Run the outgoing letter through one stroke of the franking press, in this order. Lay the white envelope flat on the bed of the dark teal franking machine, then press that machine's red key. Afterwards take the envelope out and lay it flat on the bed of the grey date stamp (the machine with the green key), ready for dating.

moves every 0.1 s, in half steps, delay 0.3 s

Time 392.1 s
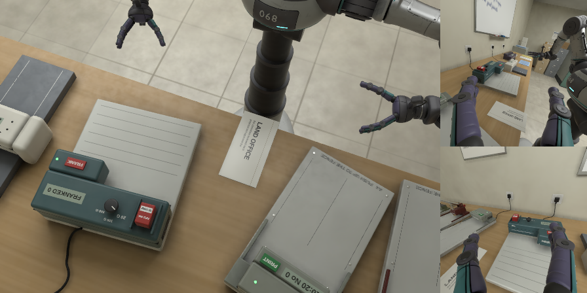C564 R455702408505519402400496495084t500450596i508549597m492549597e483648441 L574694360401507511510485598083t500550596i508451597m492451597e637694407

hold
R502502498500498502500t500504500i500496500m500496500 L500498500
R506508496498496506500t500507500i500493500m500493500
R513516493497494514500t500510500i500490500m500490500 L500496500
R519526487495490520500t500511500i500490500m500490500
R525534484492486526500t500509500i500489500m500489500e475524482 L500496500
R529540482492484530500t500507500i500489500m500489500e469524486 L500496500
R535542484492482532500t500505500i500489500m500489500e465526488 L500494502
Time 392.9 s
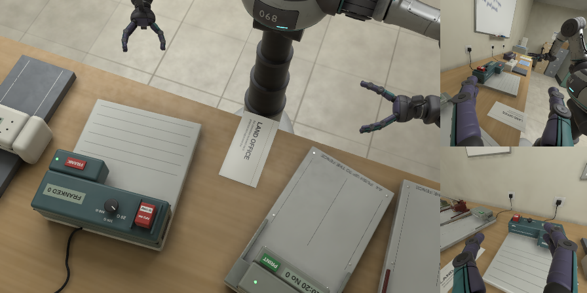C564 R457705406507517402401489491071t500459596i508540597m492540597e482649440 L574693360401507511510485598083t500550596i508451597m492451597e637694407

R539544485492482532500t500505500i500489500m500489500e467530486 L500492502
R543548485492484532500t500506500i500496500m500496500e469536482 L500490500
R547550487492484532500t500507500i500495500m500495500e467540484 L500490500
R551554489492482532500t500508500e465546484 L500488500
R557556492492482534500t500501499i500495499m500495499e474554476 L500488502
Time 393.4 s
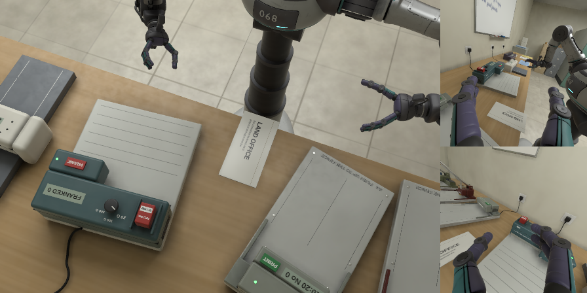C564 R467717402518513403411461478046t500468597i508525597m492525597e474657435 L574692360401507511510485598083t500550596i508451597m492451597e637694407

R562556496492482534500t500513497i500487497m500487497e480558473 L500486500
R566554498492482532500t500502500i500499500m500499500e490560469 L500486500
R568552502492484532500t500508499i500497500m500497500e494564472 L500484500
R570550507490482531500t500497501i500506501m500506501e506562466 L500484500
R571548511492482532500e510562471 L500486502
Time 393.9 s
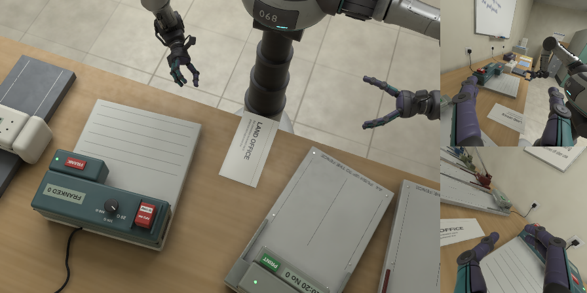C564 R483732400530512405431434469026t500479595i508516596m492516596e466671429 L574689360401507511510485598083t500550596i508451597m492451597e637693407

R575546513492482532500e512560475 L500486502
R573542517492482532500e515560479 L500486500
R571538519492482534500e521556481 L500488500
R567534520492484534500 L500490500
R565530522492484532500 L500492500
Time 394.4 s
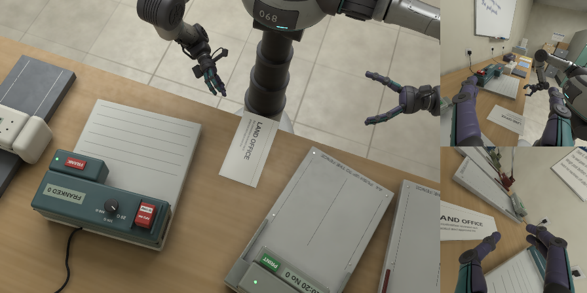C564 R503745402541515410459415467032t500478596i508521597m492521597e468688421 L574685360401507511510485598083t500550596i508451597m492451597e637692407

R561528522492482532500 L500492502
R559528522492482532500 L500494502
R555524524492484530500e532538494 L500496500
R549520523492486528500e526534498 L500496500
R535516516495488522500e526522498 L500496500
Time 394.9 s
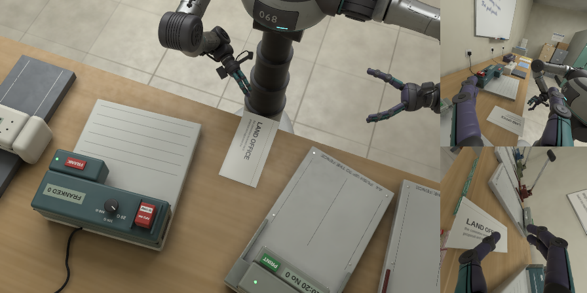C564 R521754408550522416493405471032t500478596i508521597m492521597e478702415 L574682360401507511510485598083t500550596i508451597m492451597e636692406

R523510510495490514500 L500496500
R514504505497496508500
hold
R500500502
hold
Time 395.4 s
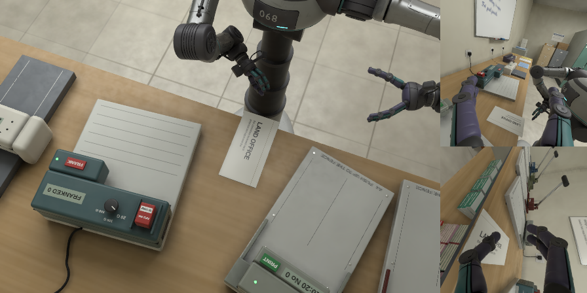C564 R531759413554527420515404477032t500478596i508521597m492521597e486709413 L574682360401507511510485598083t500550596i508451597m492451597e636691406

hold
R500504500 L500504502
R500518500e500516500 L500518502e500518500
R500534500e500532500 L500534500e500532500
R500546500e500544500 L500546500e500540500
R500544500e500544500 L500544500e500542500
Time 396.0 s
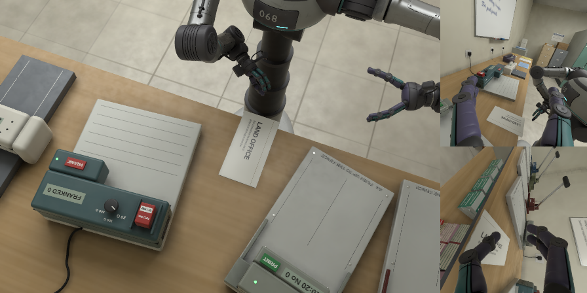C564 R532760413554527420515404477032t500478596i508521597m492521597e487709413 L574682360401507511510485598083t500550596i508451597m492451597e636691406

R500542502e500542500 L500540500e500542500
R498536500e500536500 L500536500e500538500
R500534500e500534500 L500534500e500536500
R500534500e500534500 L500532502e500534500
R500526500e498528498 L500526502e500532500
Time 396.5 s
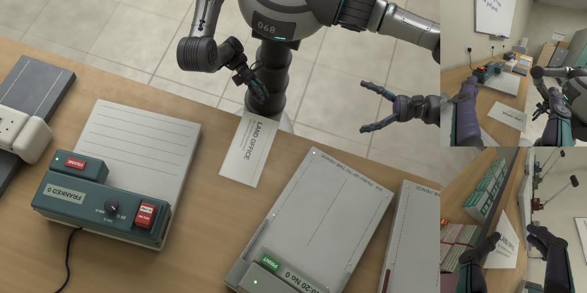C564 R532772413554528420515404477032t500478596i508521597m492521597e487721414 L574694360401507511510485598083t500550596i508451597m492451597e636702406

R500512502 L500512500e498522498
hold
hold
hold
R500500500
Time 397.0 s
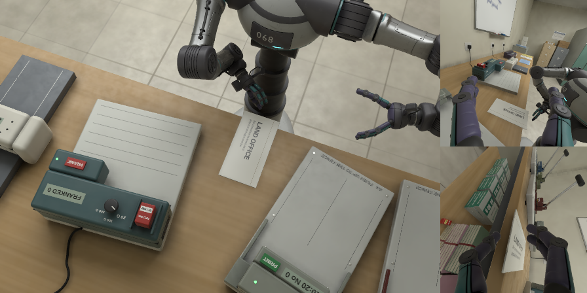C564 R532778413554528420515404477032t500478596i508521597m492521597e487728413 L574701360401507511510485598083t500550596i508451597m492451597e636710406

R500500498t500502500i500498500m500498500
R499504490t500505500i500495500m500495500
R499508480t500505500
R498510468t500505500i500495500m500495500
R499512458t500505500i500495500m500495500
R499512462t500505500i500495500m500495500
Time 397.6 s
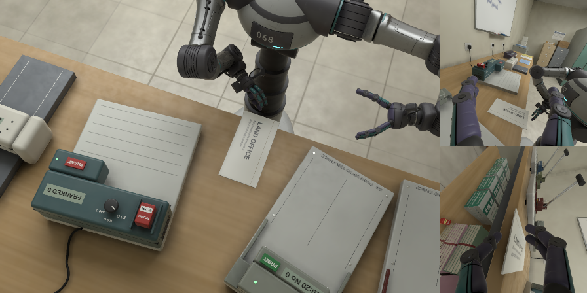C564 R532779412554528420515404477027t500481596i508519597m492519597e486728413 L574701360401507511510485598083t500550596i508451597m492451597e636710406

R498508474t500505500i500495500m500495500
R499502488t500505500i500495500m500495500
R500500496t500505500i500495500m500495500
R500500500t500505500i500495500m500495500
Rt500505500i500495500m500495500
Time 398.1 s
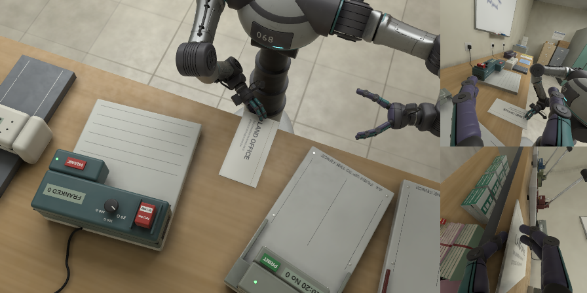C564 R531782403554527420515404477013t500488596i508512597m492512597e486725413 L574701360401507511510485598083t500550596i508451597m492451597e636710406

Rt500506500i500495500m500495500
Rt500505500i500495500m500495500
Rt500506497i500495498m500495498
Rt500517489i500487493m500487493
Rt500525480i500480487m500480487
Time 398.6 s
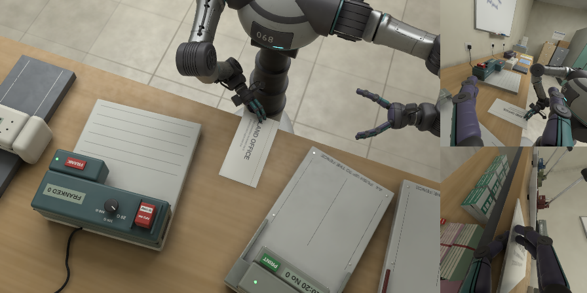C564 R531782402554528420515404477002t500494597i508506597m492506597e486725413 L574701360401507511510485598083t500550596i508451597m492451597e636710406

Rt500526478i500480486m500479486
Rt500526478i500479486m500479486
Rt500526479i500480487
hold
hold
R500488502498500498500
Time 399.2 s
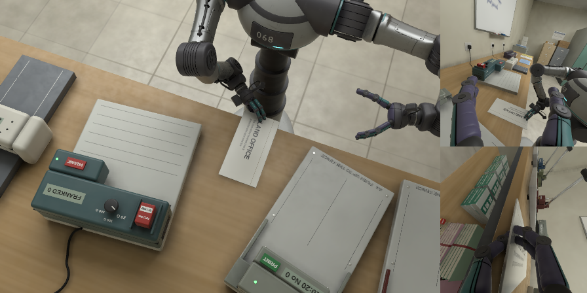C564 R531782402554527420515404477000t500495596i508504596m492504596e486725413 L574701360401507511510485598083t500550596i508451597m492451597e636710406

R500472502492500495500
R502446504487500491500
R502424506481498487500
R495414508477498484500
R481414511477500484500e457470515
R449438513483500489500t500524481i500478486e418476533
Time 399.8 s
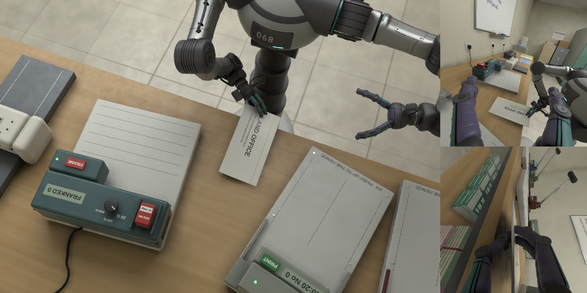C564 R532773403555519419510402484000t500496595i508504596m492504596e485722413 L574701360401507511510485598083t500550596i508451597m492451597e636710406

R415468514488498493500e411470542
R399488515
R395498515
R395502515500498500500t500523482i500477485m500478486
R393502515
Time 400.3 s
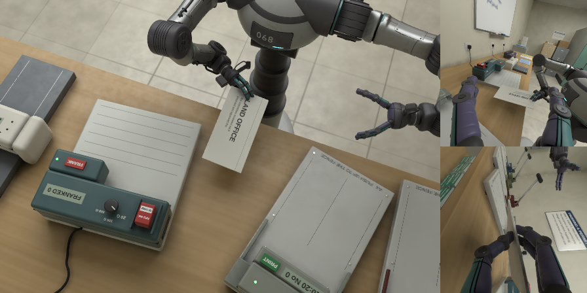C564 R518757406557500418500400500000t500497595i508505597m492505597e470713419 L574701360401507511510485598083t500550596i508451597m492451597e636710406

R393502515500498500500
R395500515500498500500e458478553
R395500515500498500500e463488552
R393502517500498500500e467496550
R395502515500498500500t500522483i500477484m500477484e466502552
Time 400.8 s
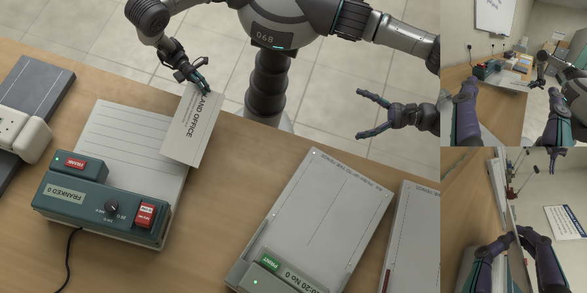C564 R488757410559500419500400500000t500497595i508505597m492505597e457704430 L574701360401507511510485598083t500550596i508451597m492451597e636710406

R395502515e466510556
R395502515500498500500e470516554
R395502515e472526556
R395504513e474538556
R399510511502500502500e481550543
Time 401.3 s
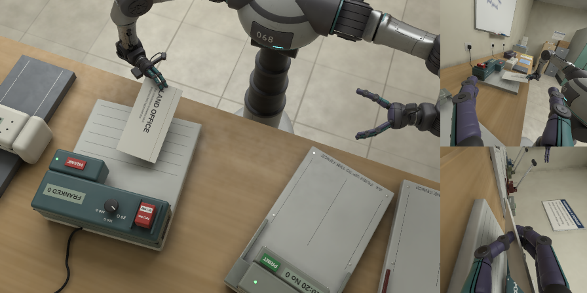C564 R459757414560500420500400500000t500497595i508505597m492505597e447703445 L574701360401507511510485598083t500550596i508451597m492451597e636710406

R420528505511498511500
R446546496521500517500
R471552490523500518500
R489550489523500518500
R497540492517500513500
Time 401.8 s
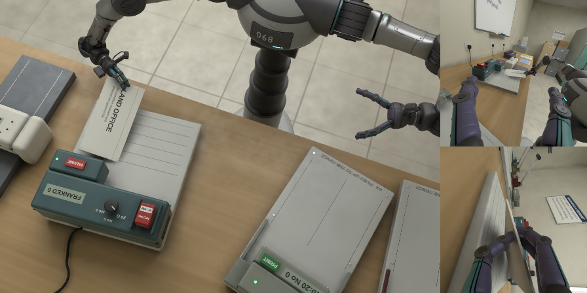C564 R433762417562508422505400494000t500497595i508505597m492505597e441714456 L574701360401507511510485598083t500550596i508451597m492451597e636710406

R500528498509500509500
R502516500i500479486
hold
R500500500
hold
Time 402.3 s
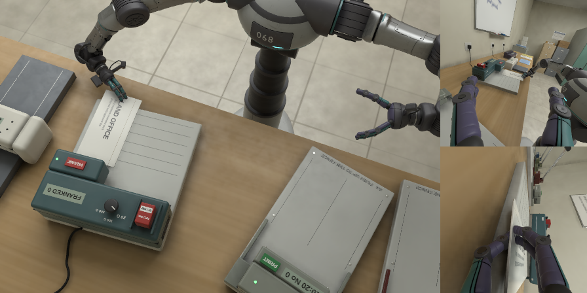C564 R431774415560527424517404479000t500495596i508503596m492504596e443721452 L574701360401507511510485598083t500550596i508451597m492451597e636710406

Rt500520487i500484491m500483490
R500500500t500507496i500494497m500494497
R500502500t500499500i500501500m500501500
hold
Ri500501500m500501500
Rt500500499i500501500m500501500
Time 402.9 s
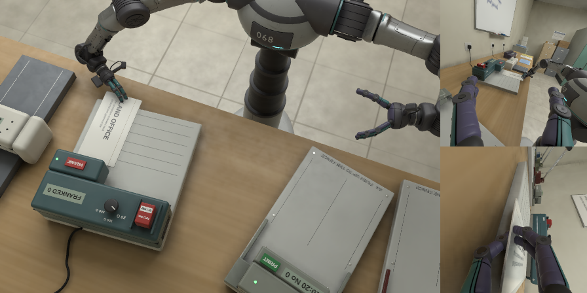C564 R431774415560527424517404479000t500494596i508504596m492504596e443721452 L574701360401507511510485598083t500550596i508451597m492451597e636710406

R500498502t500498500i500503500m500503500
R499498512502500502500t500493499i500507500m500507500
R500498526504498504500t500492499i500508500m500507500
R499492538507496511500t500495500
R499484540513492517500m500504500
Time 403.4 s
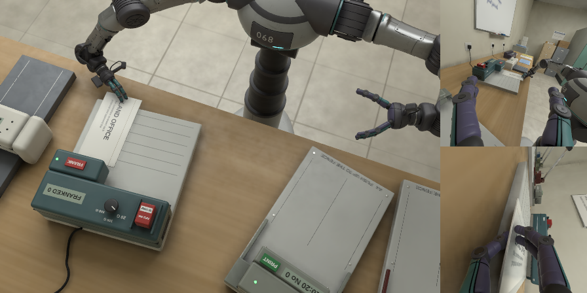C564 R431774415560527425517404479005t500491596i508507596m492507596e443722452 L574701360401507511510485598083t500550596i508451597m492451597e636710406

R500476526517488523500
R501472508518486527500
R500472498518486527500
R498474494520486527500
R499480490520488527500
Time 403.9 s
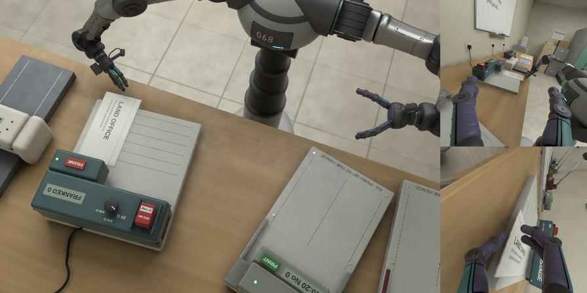C564 R430770423559545433534411470018t500485596i508514596m492514596e442712453 L574701360401507511510485598083t500550596i508451597m492451597e636710406

R499486484520488527500e526462470
R499494480520486527500
R500498476520486527500
R498500474518486529500
R498502476518486529500
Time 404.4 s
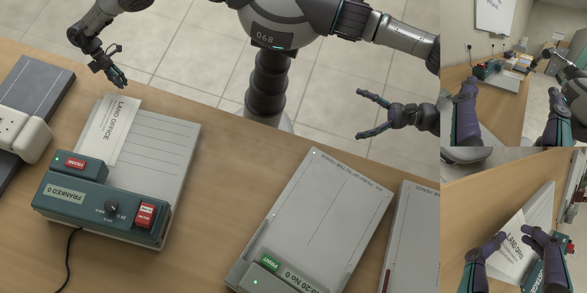C564 R430766421551571451560430461018t500485596i508514596m492515596e449699445 L574701360401507511510485598083t500550596i508451597m492451597e636710406

R498502476520486527500
R498500474520486527500
R498502474520486527500
R500502476520488527500
R500502476518488527500
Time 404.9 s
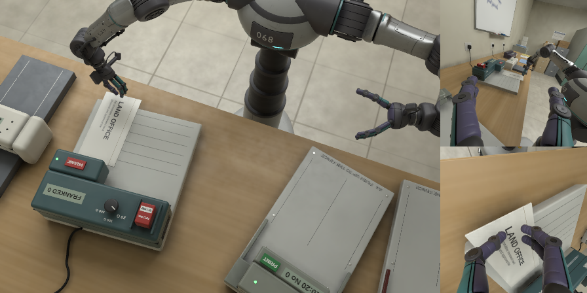C564 R429766414534590472581457460018t500485596i508514596m492515596e458695434 L574701360401507511510485598083t500550596i508451597m492451597e636710406

R500502476518486527500
R499506482518486527500
R499510488517490523500
R500510494511492517500
R500506498507494511500
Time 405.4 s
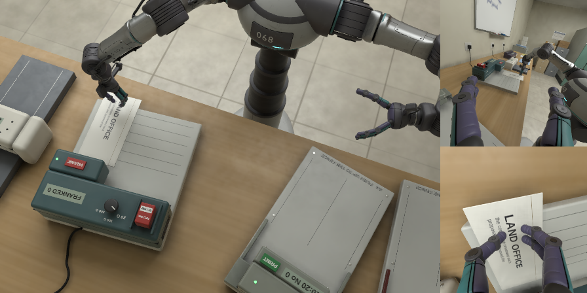C564 R429767408511599492593487467018t500485596i508514596m492515596e469696424 L574701360401507511510485598083t500550596i508451597m492451597e636710406

R500504500
hold
hold
hold
Rt500497501i500503501m500503501
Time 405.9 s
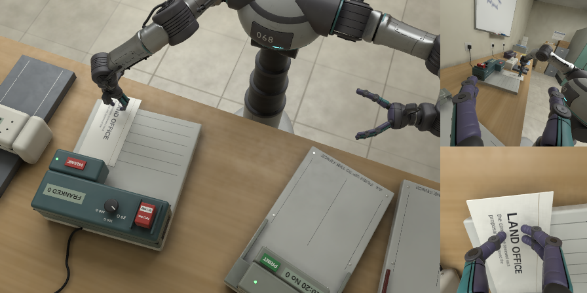C564 R429769407500600500596500471018t500485596i508514596m492515596e475698419 L574701360401507511510485598083t500550596i508451597m492451597e636710406

Rt500481502i500518503m500518503
Rt500460496i500540497m500540497
Rt500451486i500550486m500550486
Rt500459481i500540483m500540483
Ri500524484m500524483
Rt500489490i500512490m500511490
hold
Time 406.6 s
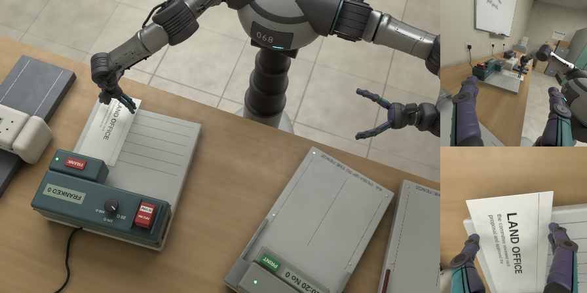C564 R429769407500600500596500471084t500443592i508556593m492556593e475698420 L574701360401507511510485598083t500550596i508451597m492451597e636710406

hold
R500512502t500503503i500495504m500499501
R500526504500498500500t500504504i500495504m500497502
R498530504500496500500t500504504i500495504
R498528504500496500500i500498502
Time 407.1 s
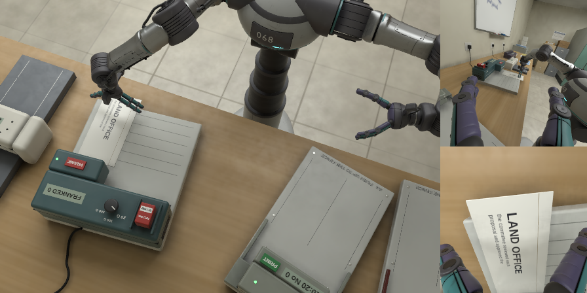C564 R429769407500600500596500471084t500427578i508573580m492571582e475698420 L574701360401507511510485598083t500550596i508451597m492451597e636710406

R500516504
R500506502
Rt500498498i500497502m500504496
Rt500506505i500490506m500498501
Rt500515511i500482510m500491507
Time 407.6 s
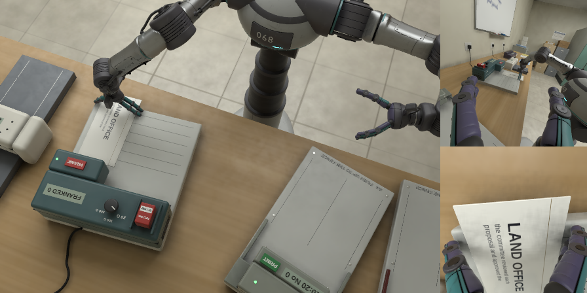C564 R428776407500600500596500473084t500432583i508567586m492567586e473702419 L574701360401507511510485598083t500550596i508451597m492451597e636710406

Rt500522514i500477512m500485510
R498500502t500517509i500481509m500489507
R498502502t500510505i500487506m500493503
R500504500i500488505m500495501
R500502500i500488506m500494502
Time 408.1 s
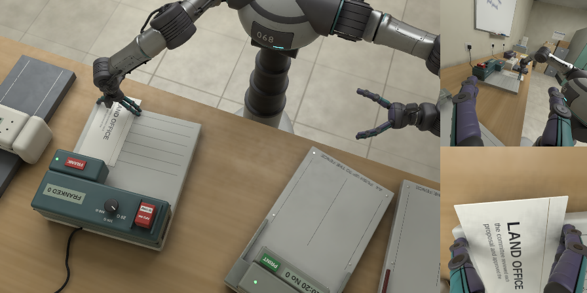C564 R428775407500600500596500473084t500440590i508559591m492561591e473702419 L574701360401507511510485598083t500550596i508451597m492451597e636710406

Rt500511506i500485507m500491504
R498500502
hold
Rt500507504i500489506m500496502
Rt500506503i500490505m500498501
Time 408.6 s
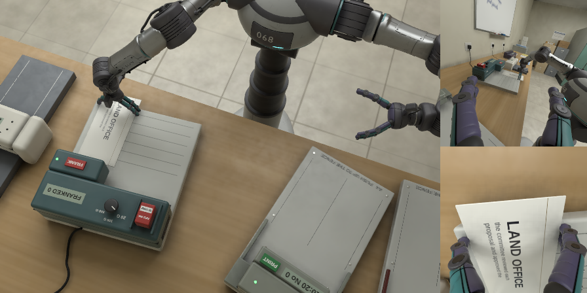C564 R428774407500600500596500473084t500441590i508558592m492558591e473701419 L574701360401507511510485598083t500550596i508451597m492451597e636710406

hold
R498502496
R495502484
R490502469
R487502457
R485502451i500491504
R485502449
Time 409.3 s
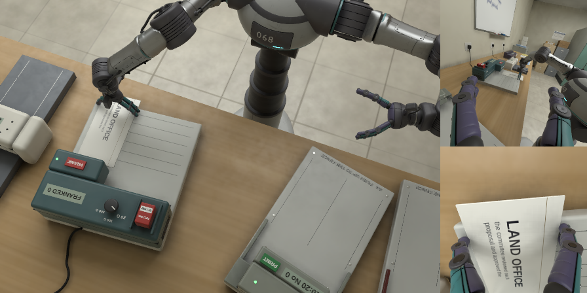C564 R428774406500600500596500473084t500441590i508557592m492558591e473702419 L574701360401507511510485598083t500550596i508451597m492451597e636710406

R487502453
R489502461
R492502473i500490505m500496502
hold
Rt500507504i500490505m500496502
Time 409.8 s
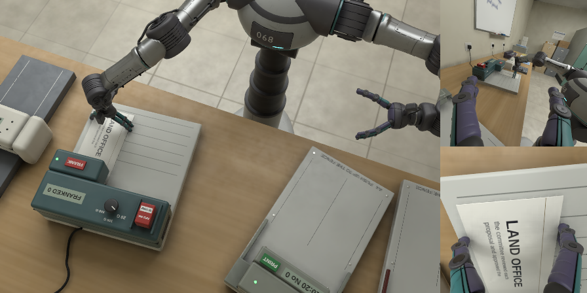C564 R424774393500600500596500473084t500441591i508556593m492557592e469711419 L574701360401507511510485598083t500550596i508451597m492451597e636710406

Rt500509505i500488505m500495503
hold
R498504498t500507504i500491504m500497502
R498500498t500498499i500502499m500506497
R498488500t500488491i500514490m500515490
R500468500t500485488i500518486m500517487
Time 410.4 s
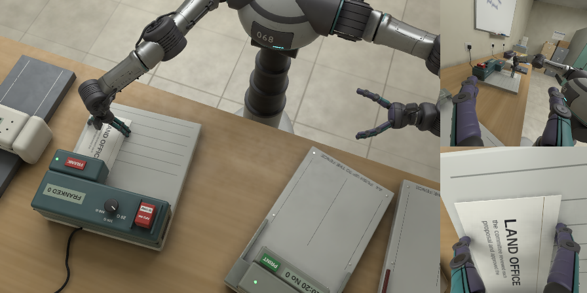C564 R424774390500600500596500473084t500442591i508555594m492555593e467715421 L574701360401507511510485598083t500550596i508451597m492451597e636710406

R505450490492500501500t500488489i500516487m500513489
R512438471480502503500
R519436457470502504500e524438498
R521440449466502506500
R522444447464502506500
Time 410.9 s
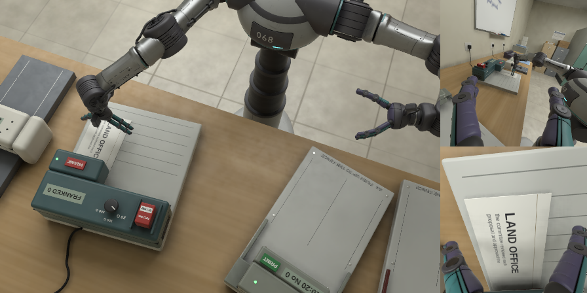C564 R424767389500600498596500473084t500429581i508570583m492570583e468710420 L574701360401507511510485598083t500550596i508451597m492451597e636710406

R522446447464504504500
R522448447464504504500
R518450445462502505500
R512460445462502505500
R502478444464504504500
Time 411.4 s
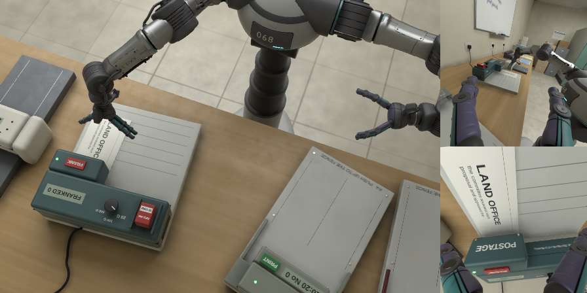C564 R429751375495594466596494471084t500427579i508573580m492572581e475696420 L574701360401507511510485598083t500550596i508451597m492451597e636710406

R494494443464502504500
R488504443464502506500
R486510445464502506500
R485514449468502504500
R486518463476504504500
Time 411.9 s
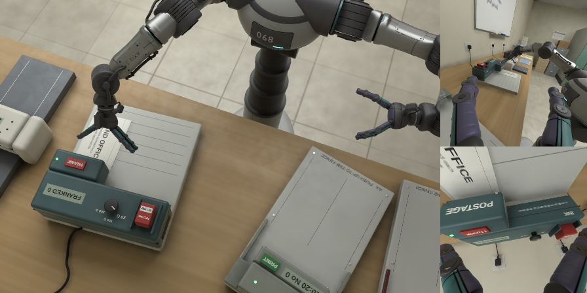C564 R431743359491576436595488472084t500427579i508573580m492572581e476694421 L574701360401507511510485598083t500550596i508451597m492451597e636710406

R491526481486502503500
R498530494
R500524500
R500512500
hold
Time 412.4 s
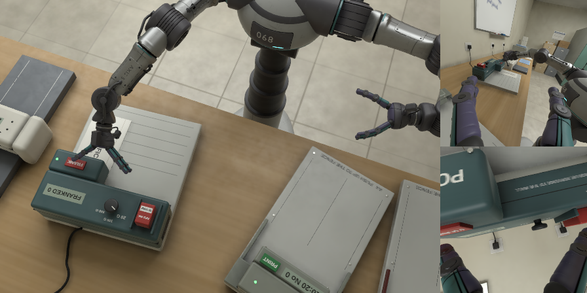C564 R428747347486557419595485473084t500427579i508573580m492572581e470705420 L574701360401507511510485598083t500550596i508451597m492451597e636710406

R500496500
R500484500
R503472508504500498500
R507462520512498497500
R510464535520498495500
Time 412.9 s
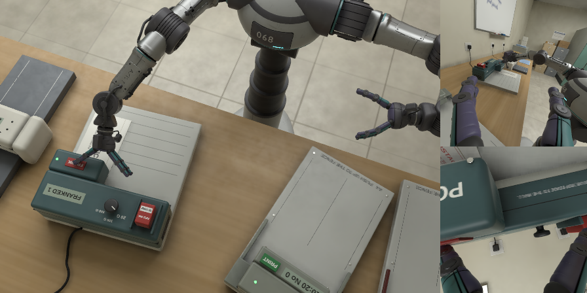C564 R428750347486557419595485474084t500427579i508573580m492572581e469707420 L574701360401507511510485598083t500550596i508451597m492451597e636710406

R515478549528498496500
R514490555534498496500
R512496557536498494500
R506506559536498494500
R498520558536498494500
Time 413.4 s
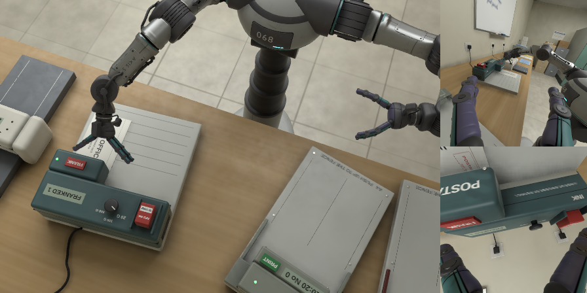C564 R430742354489568428595487473084t500427579i508573580m492572581e474696421 L574701360401507511510485598083t500550596i508451597m492451597e636710406

R490532555538498495500
R482542555536498496500
R478548555536498496500
R478548555536496494500
R478550557536496494500
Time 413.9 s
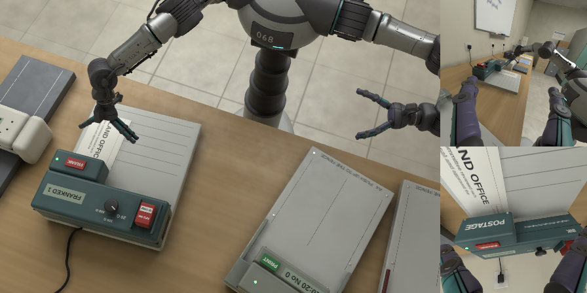C564 R431746370494590456595492471084t500427579i508573580m492572581e477694420 L574701360401507511510485598083t500550596i508451597m492451597e636710406

R476550557536498494500
R481556547530498496500
R488566531520498497500
R493564518512500499500
R498548506
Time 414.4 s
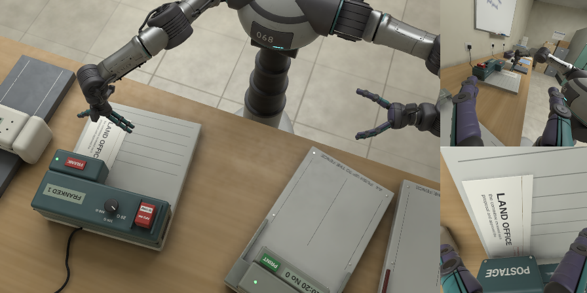C564 R425760386499599489596498472084t500427579i508573580m492572581e470704420 L574701360401507511510485598083t500550596i508451597m492451597e636710406

R500528502
R500510500
hold
hold
R498502500t500501501i500499501m500499500
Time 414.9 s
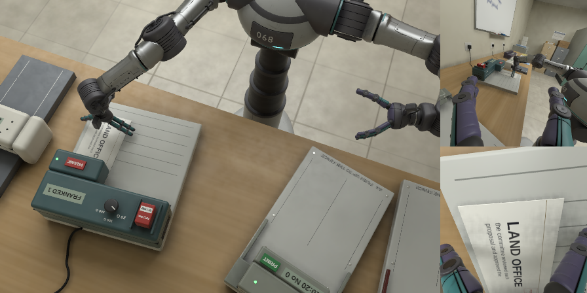C564 R423774391500600500596500472084t500427579i508573580m492572581e467715421 L574701360401507511510485598083t500550596i508451597m492451597e636710406

Rt500504504i500495504m500496503
Rt500508507i500492507m500493506
Rt500510508i500491507m500491506
R500498502t500509508i500491507
Rt500507505i500495503
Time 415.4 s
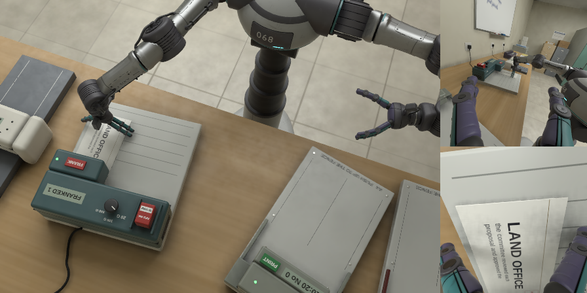C564 R422775391500600500596500472084t500429581i508569584m492569584e466716421 L574701360401507511510485598083t500550596i508451597m492451597e636710406

Rt500506504i500497502m500498501
Ri500496502m500497502
Rt500505503i500498501m500499501
Rt500509505i500495503m500496502
R501500508t500512506i500492504m500493503
R505500518t500513506i500491505m500492504e508478495
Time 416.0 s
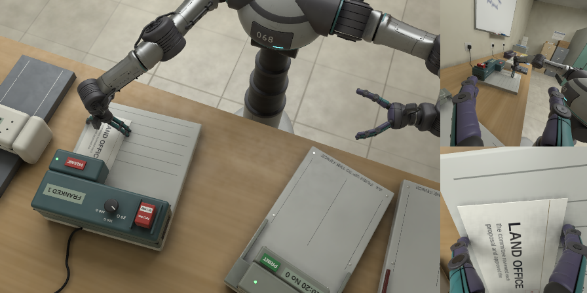C564 R422775391500600500596500472084t500441590i508560590m492560590e466715421 L574701360401507511510485598083t500550596i508451597m492451597e636710406

R510500529t500507504i500495503m500496502e514464495
R513502539
R513502543t500506503
R513502543i500494503m500496503
R513502543
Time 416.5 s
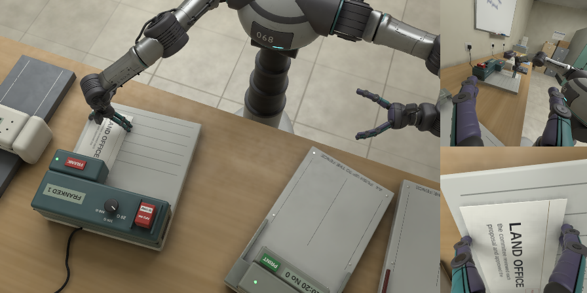C564 R424774395500600500596500472084t500443592i508559591m492559590e468710420 L574701360401507511510485598083t500550596i508451597m492451597e636710406

R513502543
R510502535
R509502523
R505502512
hold
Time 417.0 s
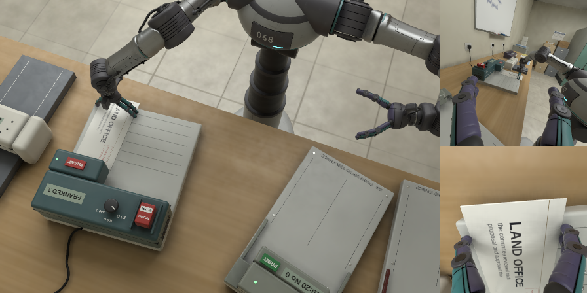C564 R427774407500600500596500472084t500443592i508558591m492559591e472702420 L574701360401507511510485598083t500550596i508451597m492451597e636710406

hold
R500502502t500504502i500496502
R500498502t500501501i500498501m500499501
R500488502t500499500i500501500m500501500
R500478502t500499499m500501499
R500474500t500496497i500504498m500503498
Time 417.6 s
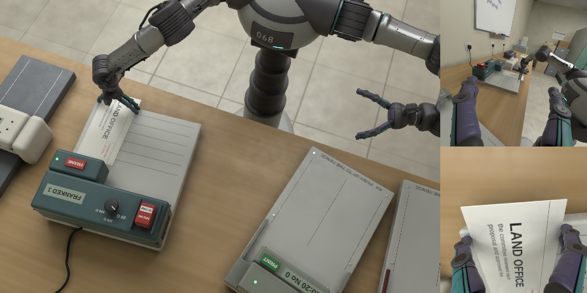C564 R428774409500600500596500472084t500443592i508559591m492559591e472700420 L574701360401507511510485598083t500550596i508451597m492451597e636710406

R500478500t500493494i500506495m500506495
R498488500t500491493i500507494m500507495
Ri500505496m500505496
hold
Ri500502499
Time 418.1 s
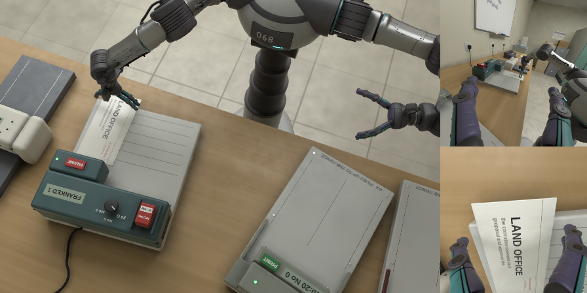C564 R428769409500600500596500472084t500439589i508563588m492563588e474697421 L574701360401507511510485598083t500550596i508451597m492451597e636710406

Rt500503502i500498502m500498501
R502498504498502496500t500506505i500494504m500495503
R502496506495504490500t500509507i500490507m500492506
R499494512489506483500t500511508i500490507m500490507
R499492516485508477500t500511507i500490506m500489507
R501492520484510471500t500511505i500489505m500488506
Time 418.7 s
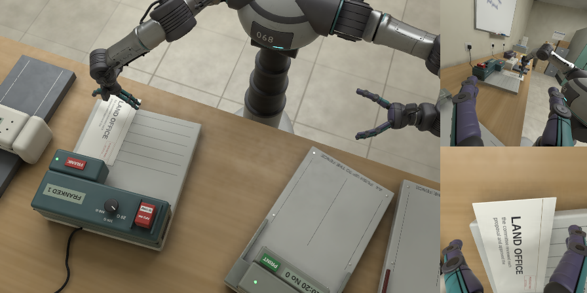C564 R428769409501600499596499472084t500436586i508564588m492564587e473697421 L574701360401507511510485598083t500550596i508451597m492451597e636710406

R501492522484510469500t500511503i500488503m500488504
R501490522482510469500t500509501i500488502m500489502
R503490522482510469500i500490500m500490500
R501492522482510469500t500503500i500490500m500490500
R501492522482510469500t500504500i500490500m500490500
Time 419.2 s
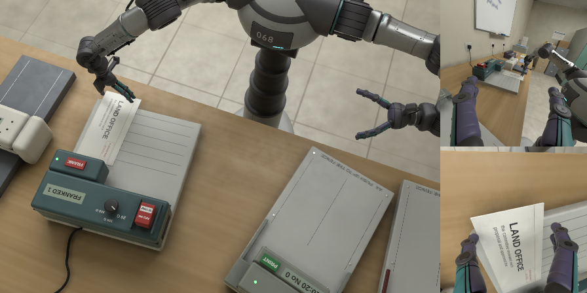C564 R428767413523596486590473466084t500452596i508548596m492549596e464695428 L574701360401507511510485598083t500550596i508451597m492451597e636710406

R501492522482510469500t500507500i500489500m500489500
R501492522482512469500t500508500i500489500m500489500
R501496522482512467500t500509500i500489500m500488500
R501502520482510467500t500508500i500495500m500495500
R501510516482510469500t500508500i500495500m500495500
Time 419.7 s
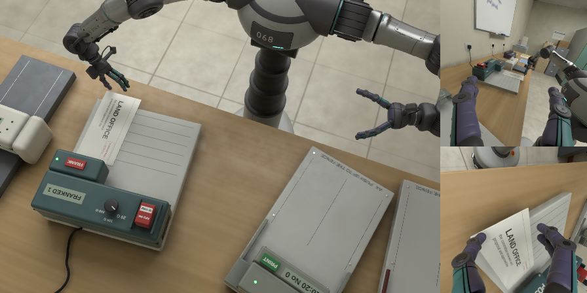C564 R429764419548581467574442465061t500461596i508532597m492533597e453697438 L574701360401507511510485598083t500550596i508451597m492451597e636710406

R501516512482510469500t500508500
R501520512482510469500t500500499i500499500m500499500
R501522512482510469500t500507499i500492499m500492499
R501522510484510471500t500501500i500499500m500499500
R501522508486510473500t500504500
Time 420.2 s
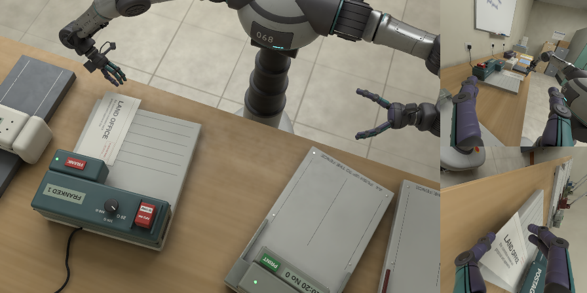C564 R429765424566556449548417471039t500473596i508522597m492523597e445707448 L574701360401507511510485598083t500550596i508451597m492451597e636710406

R502516506489508481500t500502500i500503500
R500508506493504489500
hold
R500502500498500498500
hold
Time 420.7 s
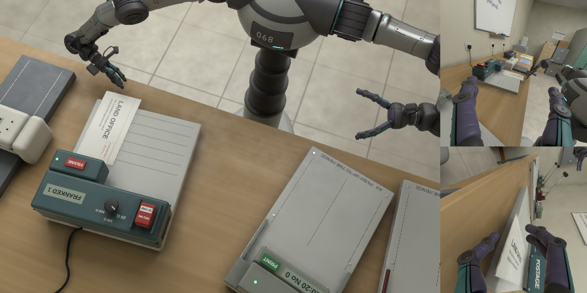C564 R429770426572530437523405480033t500477596i508520597m492521597e442722455 L574701360401507511510485598083t500550596i508451597m492451597e636710406

hold
R501502490t500501500i500498500m500498500
R503506480t500505500i500495500m500495500
R502510468
R503514460t500505500i500495500m500495500
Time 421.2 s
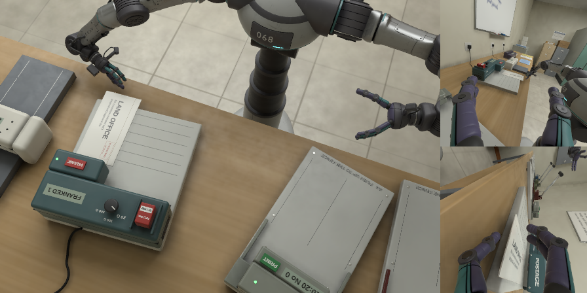C564 R429771426572527436520404482032t500478596i508521597m492521597e442724456 L574701360401507511510485598083t500550596i508451597m492451597e636710406

R503510462t500505500i500495500m500495500
R502506474t500505500i500495500m500495500
R501502488t500505500i500495500m500495500
R500500496t500505500i500495500m500495500
Rt500505500i500495500m500495500
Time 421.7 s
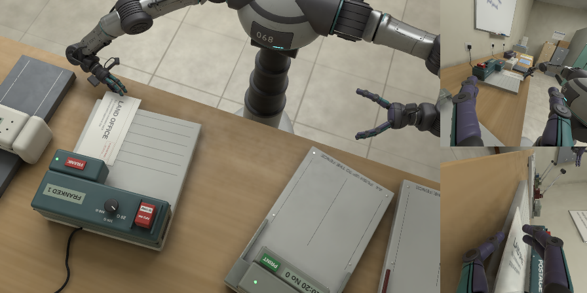C564 R430773418572527436520404482021t500484596i508515597m492515597e444729452 L574701360401507511510485598083t500550596i508451597m492451597e636710406

Rt500505500i500495500m500495500
Rt500505500i500495500m500495500
Rt500505500i500495500m500495500
Rt500505500i500495500m500495500
Rt500505498i500496498m500496498
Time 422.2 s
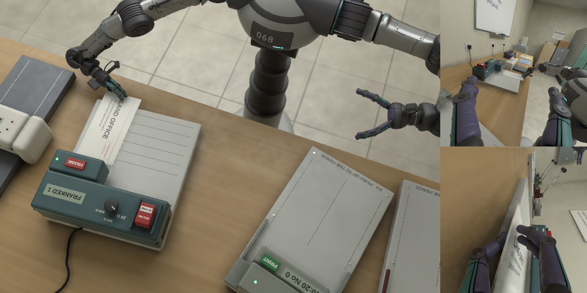C564 R430774416572527436521404482006t500491596i508508597m492508597e444730452 L574701360401507511510485598083t500550596i508451597m492451597e636710406

Rt500515490i500488493m500488493
Rt500524482i500482488m500481488
Rt500525479i500480487m500479486
Rt500525480
Ri500481488m500480487
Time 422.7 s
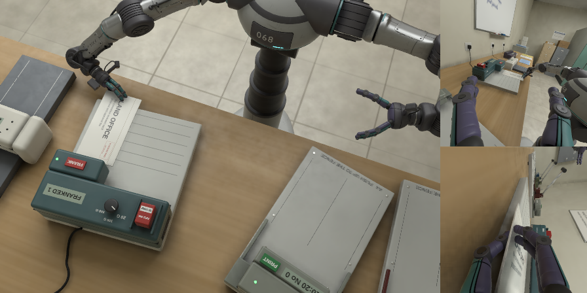C564 R430774416572527436521404482000t500494596i508505596m492505597e444730452 L574701360401507511510485598083t500550596i508451597m492451597e636710406

hold
hold
R500490502498500498500
R500478504493500491500
R500460506487500485500
R504444506483500481500e489470517
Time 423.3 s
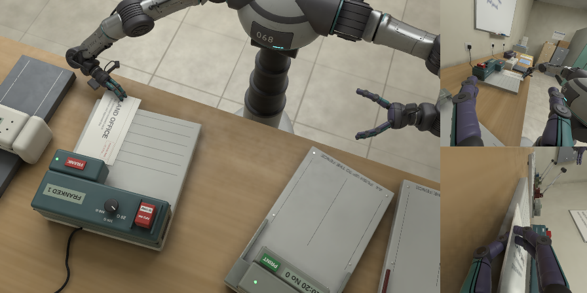C564 R430774416572527436520404482000t500495595i508504596m492504596e444730452 L574701360401507511510485598083t500550596i508451597m492451597e636710406

R524440500479502479500e486442523
R551444493479504479500t500523482i500479487e486424523
R579466481487504487500e497426518
R598488472496504496500t500521484i500478485m500479486
R606498471
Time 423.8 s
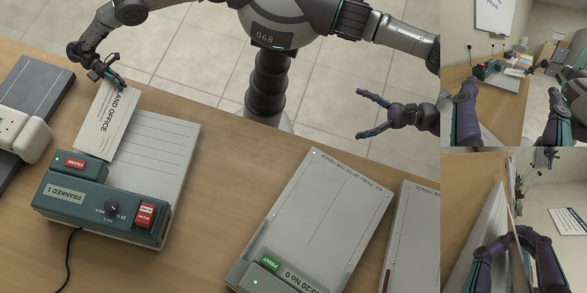C564 R434760416574505432504400497000t500497594i508505597m492504596e442722455 L574701360401507511510485598083t500550596i508451597m492451597e636710406

R608500471500504500500
R606502469500506500500
R606502469
R606500471500504500500e505498482
R604500471500506500500
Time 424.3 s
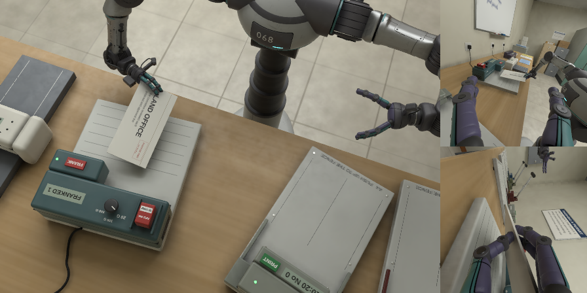C564 R461758409571500429500400501000t500497594i508505597m492504596e442706456 L574701360401507511510485598083t500550596i508451597m492451597e636710406

R604500471500506500500
R606502469502506500500
R606502469
R604500469500504500500t500521485i500477484m500478485
R604500469498506500500
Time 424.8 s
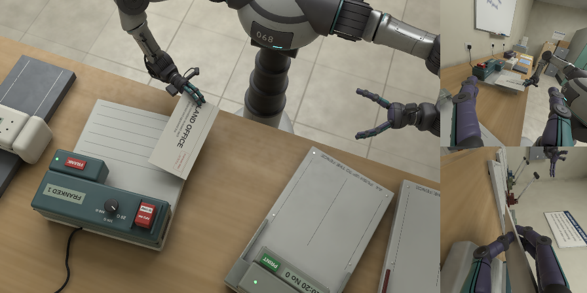C564 R491758401567500426500400500000t500497594i508505597m492504596e445707449 L574701360401507511510485598083t500550596i508451597m492451597e636710406

R604502469500506500500
R604502469500506500500
R604500469500506500500
R604500471500506500500
R604502469500506500500
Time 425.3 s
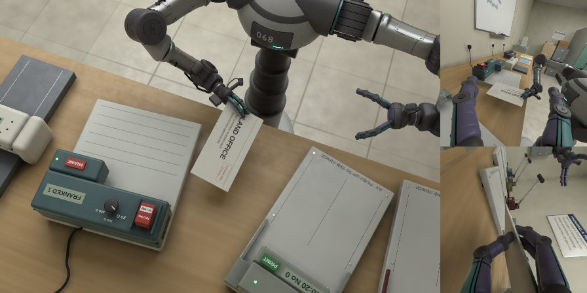C564 R520758392563500423500400500000t500497594i508505597m492504596e454716431 L574701360401507511510485598083t500550596i508451597m492451597e636710406

R604502469500506500500t500520486
R604500471500506500500
R604500471500506500500
R604500469500506500500
R604500469e586536498
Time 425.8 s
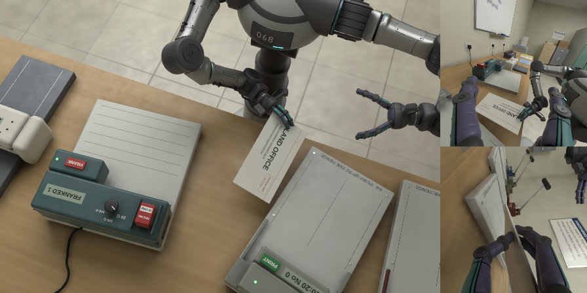C564 R549759384559500419500400500000t500497594i508505597m492504596e477725416 L574701360401507511510485598083t500550596i508451597m492451597e636710406

R598506470502504502500e575552511
R574522471511504509500e559550516
R548540475523504514500e541540517
R521548481527502516500t500520487i500476483e521528513
R503546488525500516500e505518508
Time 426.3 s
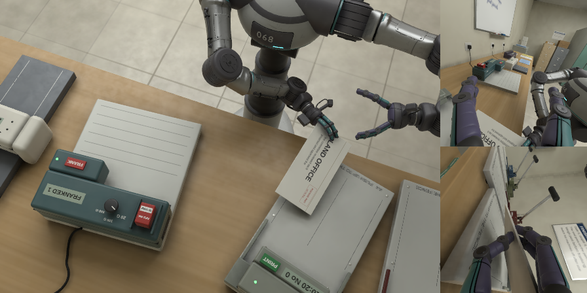C564 R577760375555502416501400498000t500497594i508505597m492504596e502734414 L574701360401507511510485598083t500550596i508451597m492451597e636710406

R496538494517500511500t500521486i500478484e499516508
R496528498510500507500e500514506
R498516500506498504500t500523484i500480486e500508504
Re498504502
R500500500500500500500t500524482i500481487m500481487
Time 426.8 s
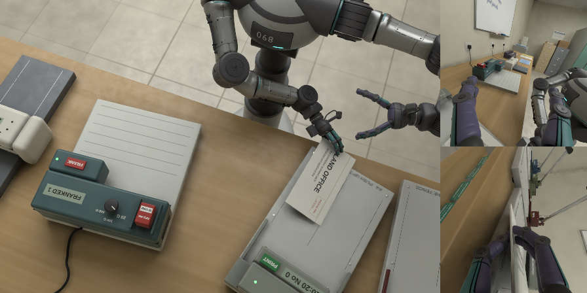C564 R582772371552526418514403478000t500495595i508503596m492504596e508742417 L574701360401507511510485598083t500550596i508451597m492451597e636710406

hold
Rt500519488i500485491m500485491
Rt500507497i500494498m500494498
R500502502t500499500i500501500m500501500
hold
R500500500t500500499
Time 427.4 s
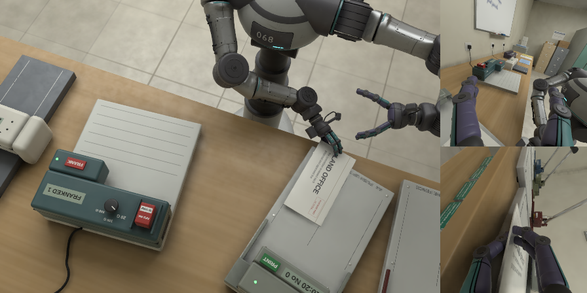C564 R581774371552527419515404477000t500494596i508503596m492503596e508743418 L574701360401507511510485598083t500550596i508451597m492451597e636710406

Rt500500499i500501499m500501499
R500498502t500498500i500503500m500503500
R505498510t500494499i500508500m500507500
R509498521t500493500i500509501m500508501e504508504
R510488525t500495500i500507501e500512506
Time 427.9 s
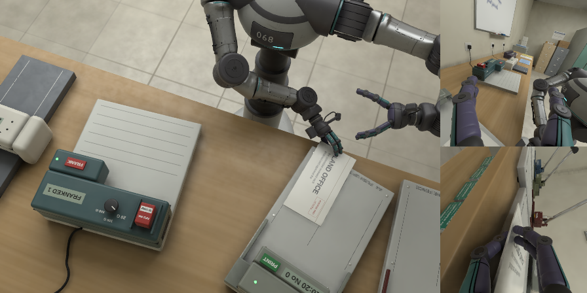C564 R581774371552527419515404477002t500491596i508505596m492505596e508744418 L574701360401507511510485598083t500550596i508451597m492451597e636710406

R507480518t500498500m500504501e498506502
R496486498
R485494479
R482498475m500501500
R485500479
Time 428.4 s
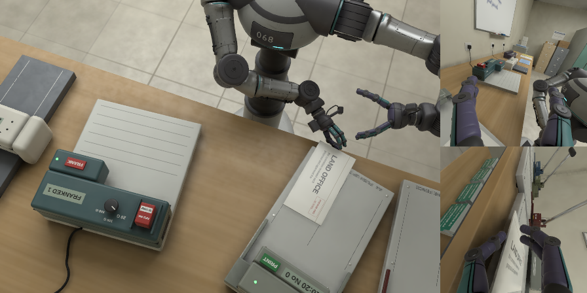C564 R583772376552527419515404477017t500485596i508513597m492513597e508745418 L574701360401507511510485598083t500550596i508451597m492451597e636710406

R493500487
hold
hold
hold
R505496510t500496500i500504500m500504500
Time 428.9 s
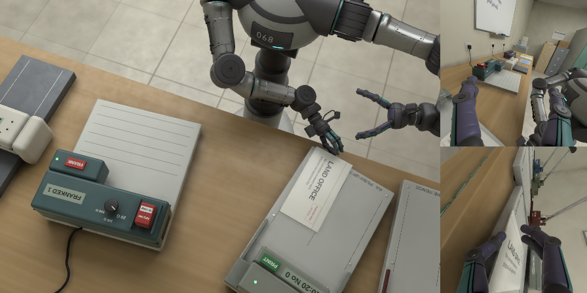C564 R580771371552527419515404477018t500485596i508514597m492514597e506743417 L574701360401507511510485598083t500550596i508451597m492451597e636710406

R511492521t500493500i500507500m500507500
R516480531506500504500t500490500i500510500m500510500
R516466537513500509500t500489500i500512500m500511500
R506454532519500511500t500488500i500512500m500512500e499466486
R494448524525500516500t500488500i500512500m500512500e495456484
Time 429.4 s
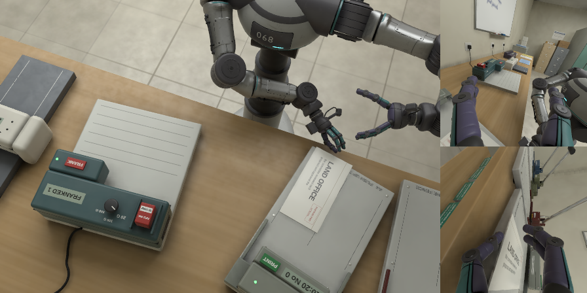C564 R582770374552528419515404476027t500481596i508518597m492518597e506743417 L574701360401507511510485598083t500550596i508451597m492451597e636710406

R489446517529500518500e493448484
R491446517529500518500
R491450515525500516500
R493458514521500513500
R495470512517500509500i500501500
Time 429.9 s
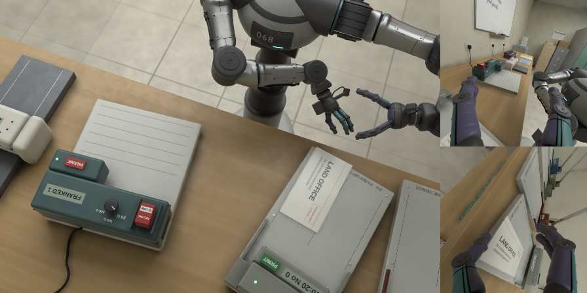C564 R581757381546552428528414456058t500465596i508534597m492534597e506732413 L574701360401507511510485598083t500550596i508451597m492451597e636710406

R497482508512500507500
R498492504
hold
hold
R500498500
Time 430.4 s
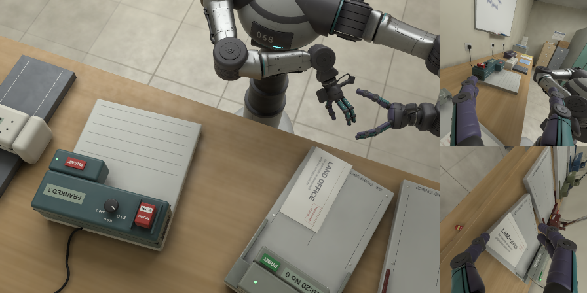C564 R580749384540567438536426444060t500464596i508535597m492535597e507723412 L574701360401507511510485598083t500550596i508451597m492451597e636710406

hold
hold
hold
hold
hold
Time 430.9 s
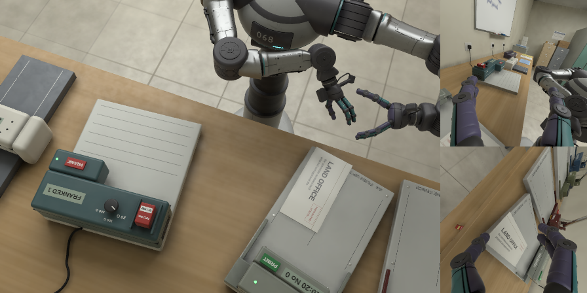C564 R580748384540567437536426444060t500464596i508535597m492535597e507722412 L574701360401507511510485598083t500550596i508451597m492451597e636710406

hold
hold
hold
hold
hold
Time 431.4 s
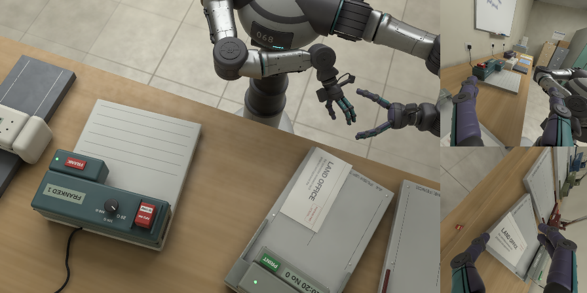C564 R580748384540567437536426444060t500464596i508535597m492535597e507722412 L574701360401507511510485598083t500550596i508451597m492451597e636710406

done
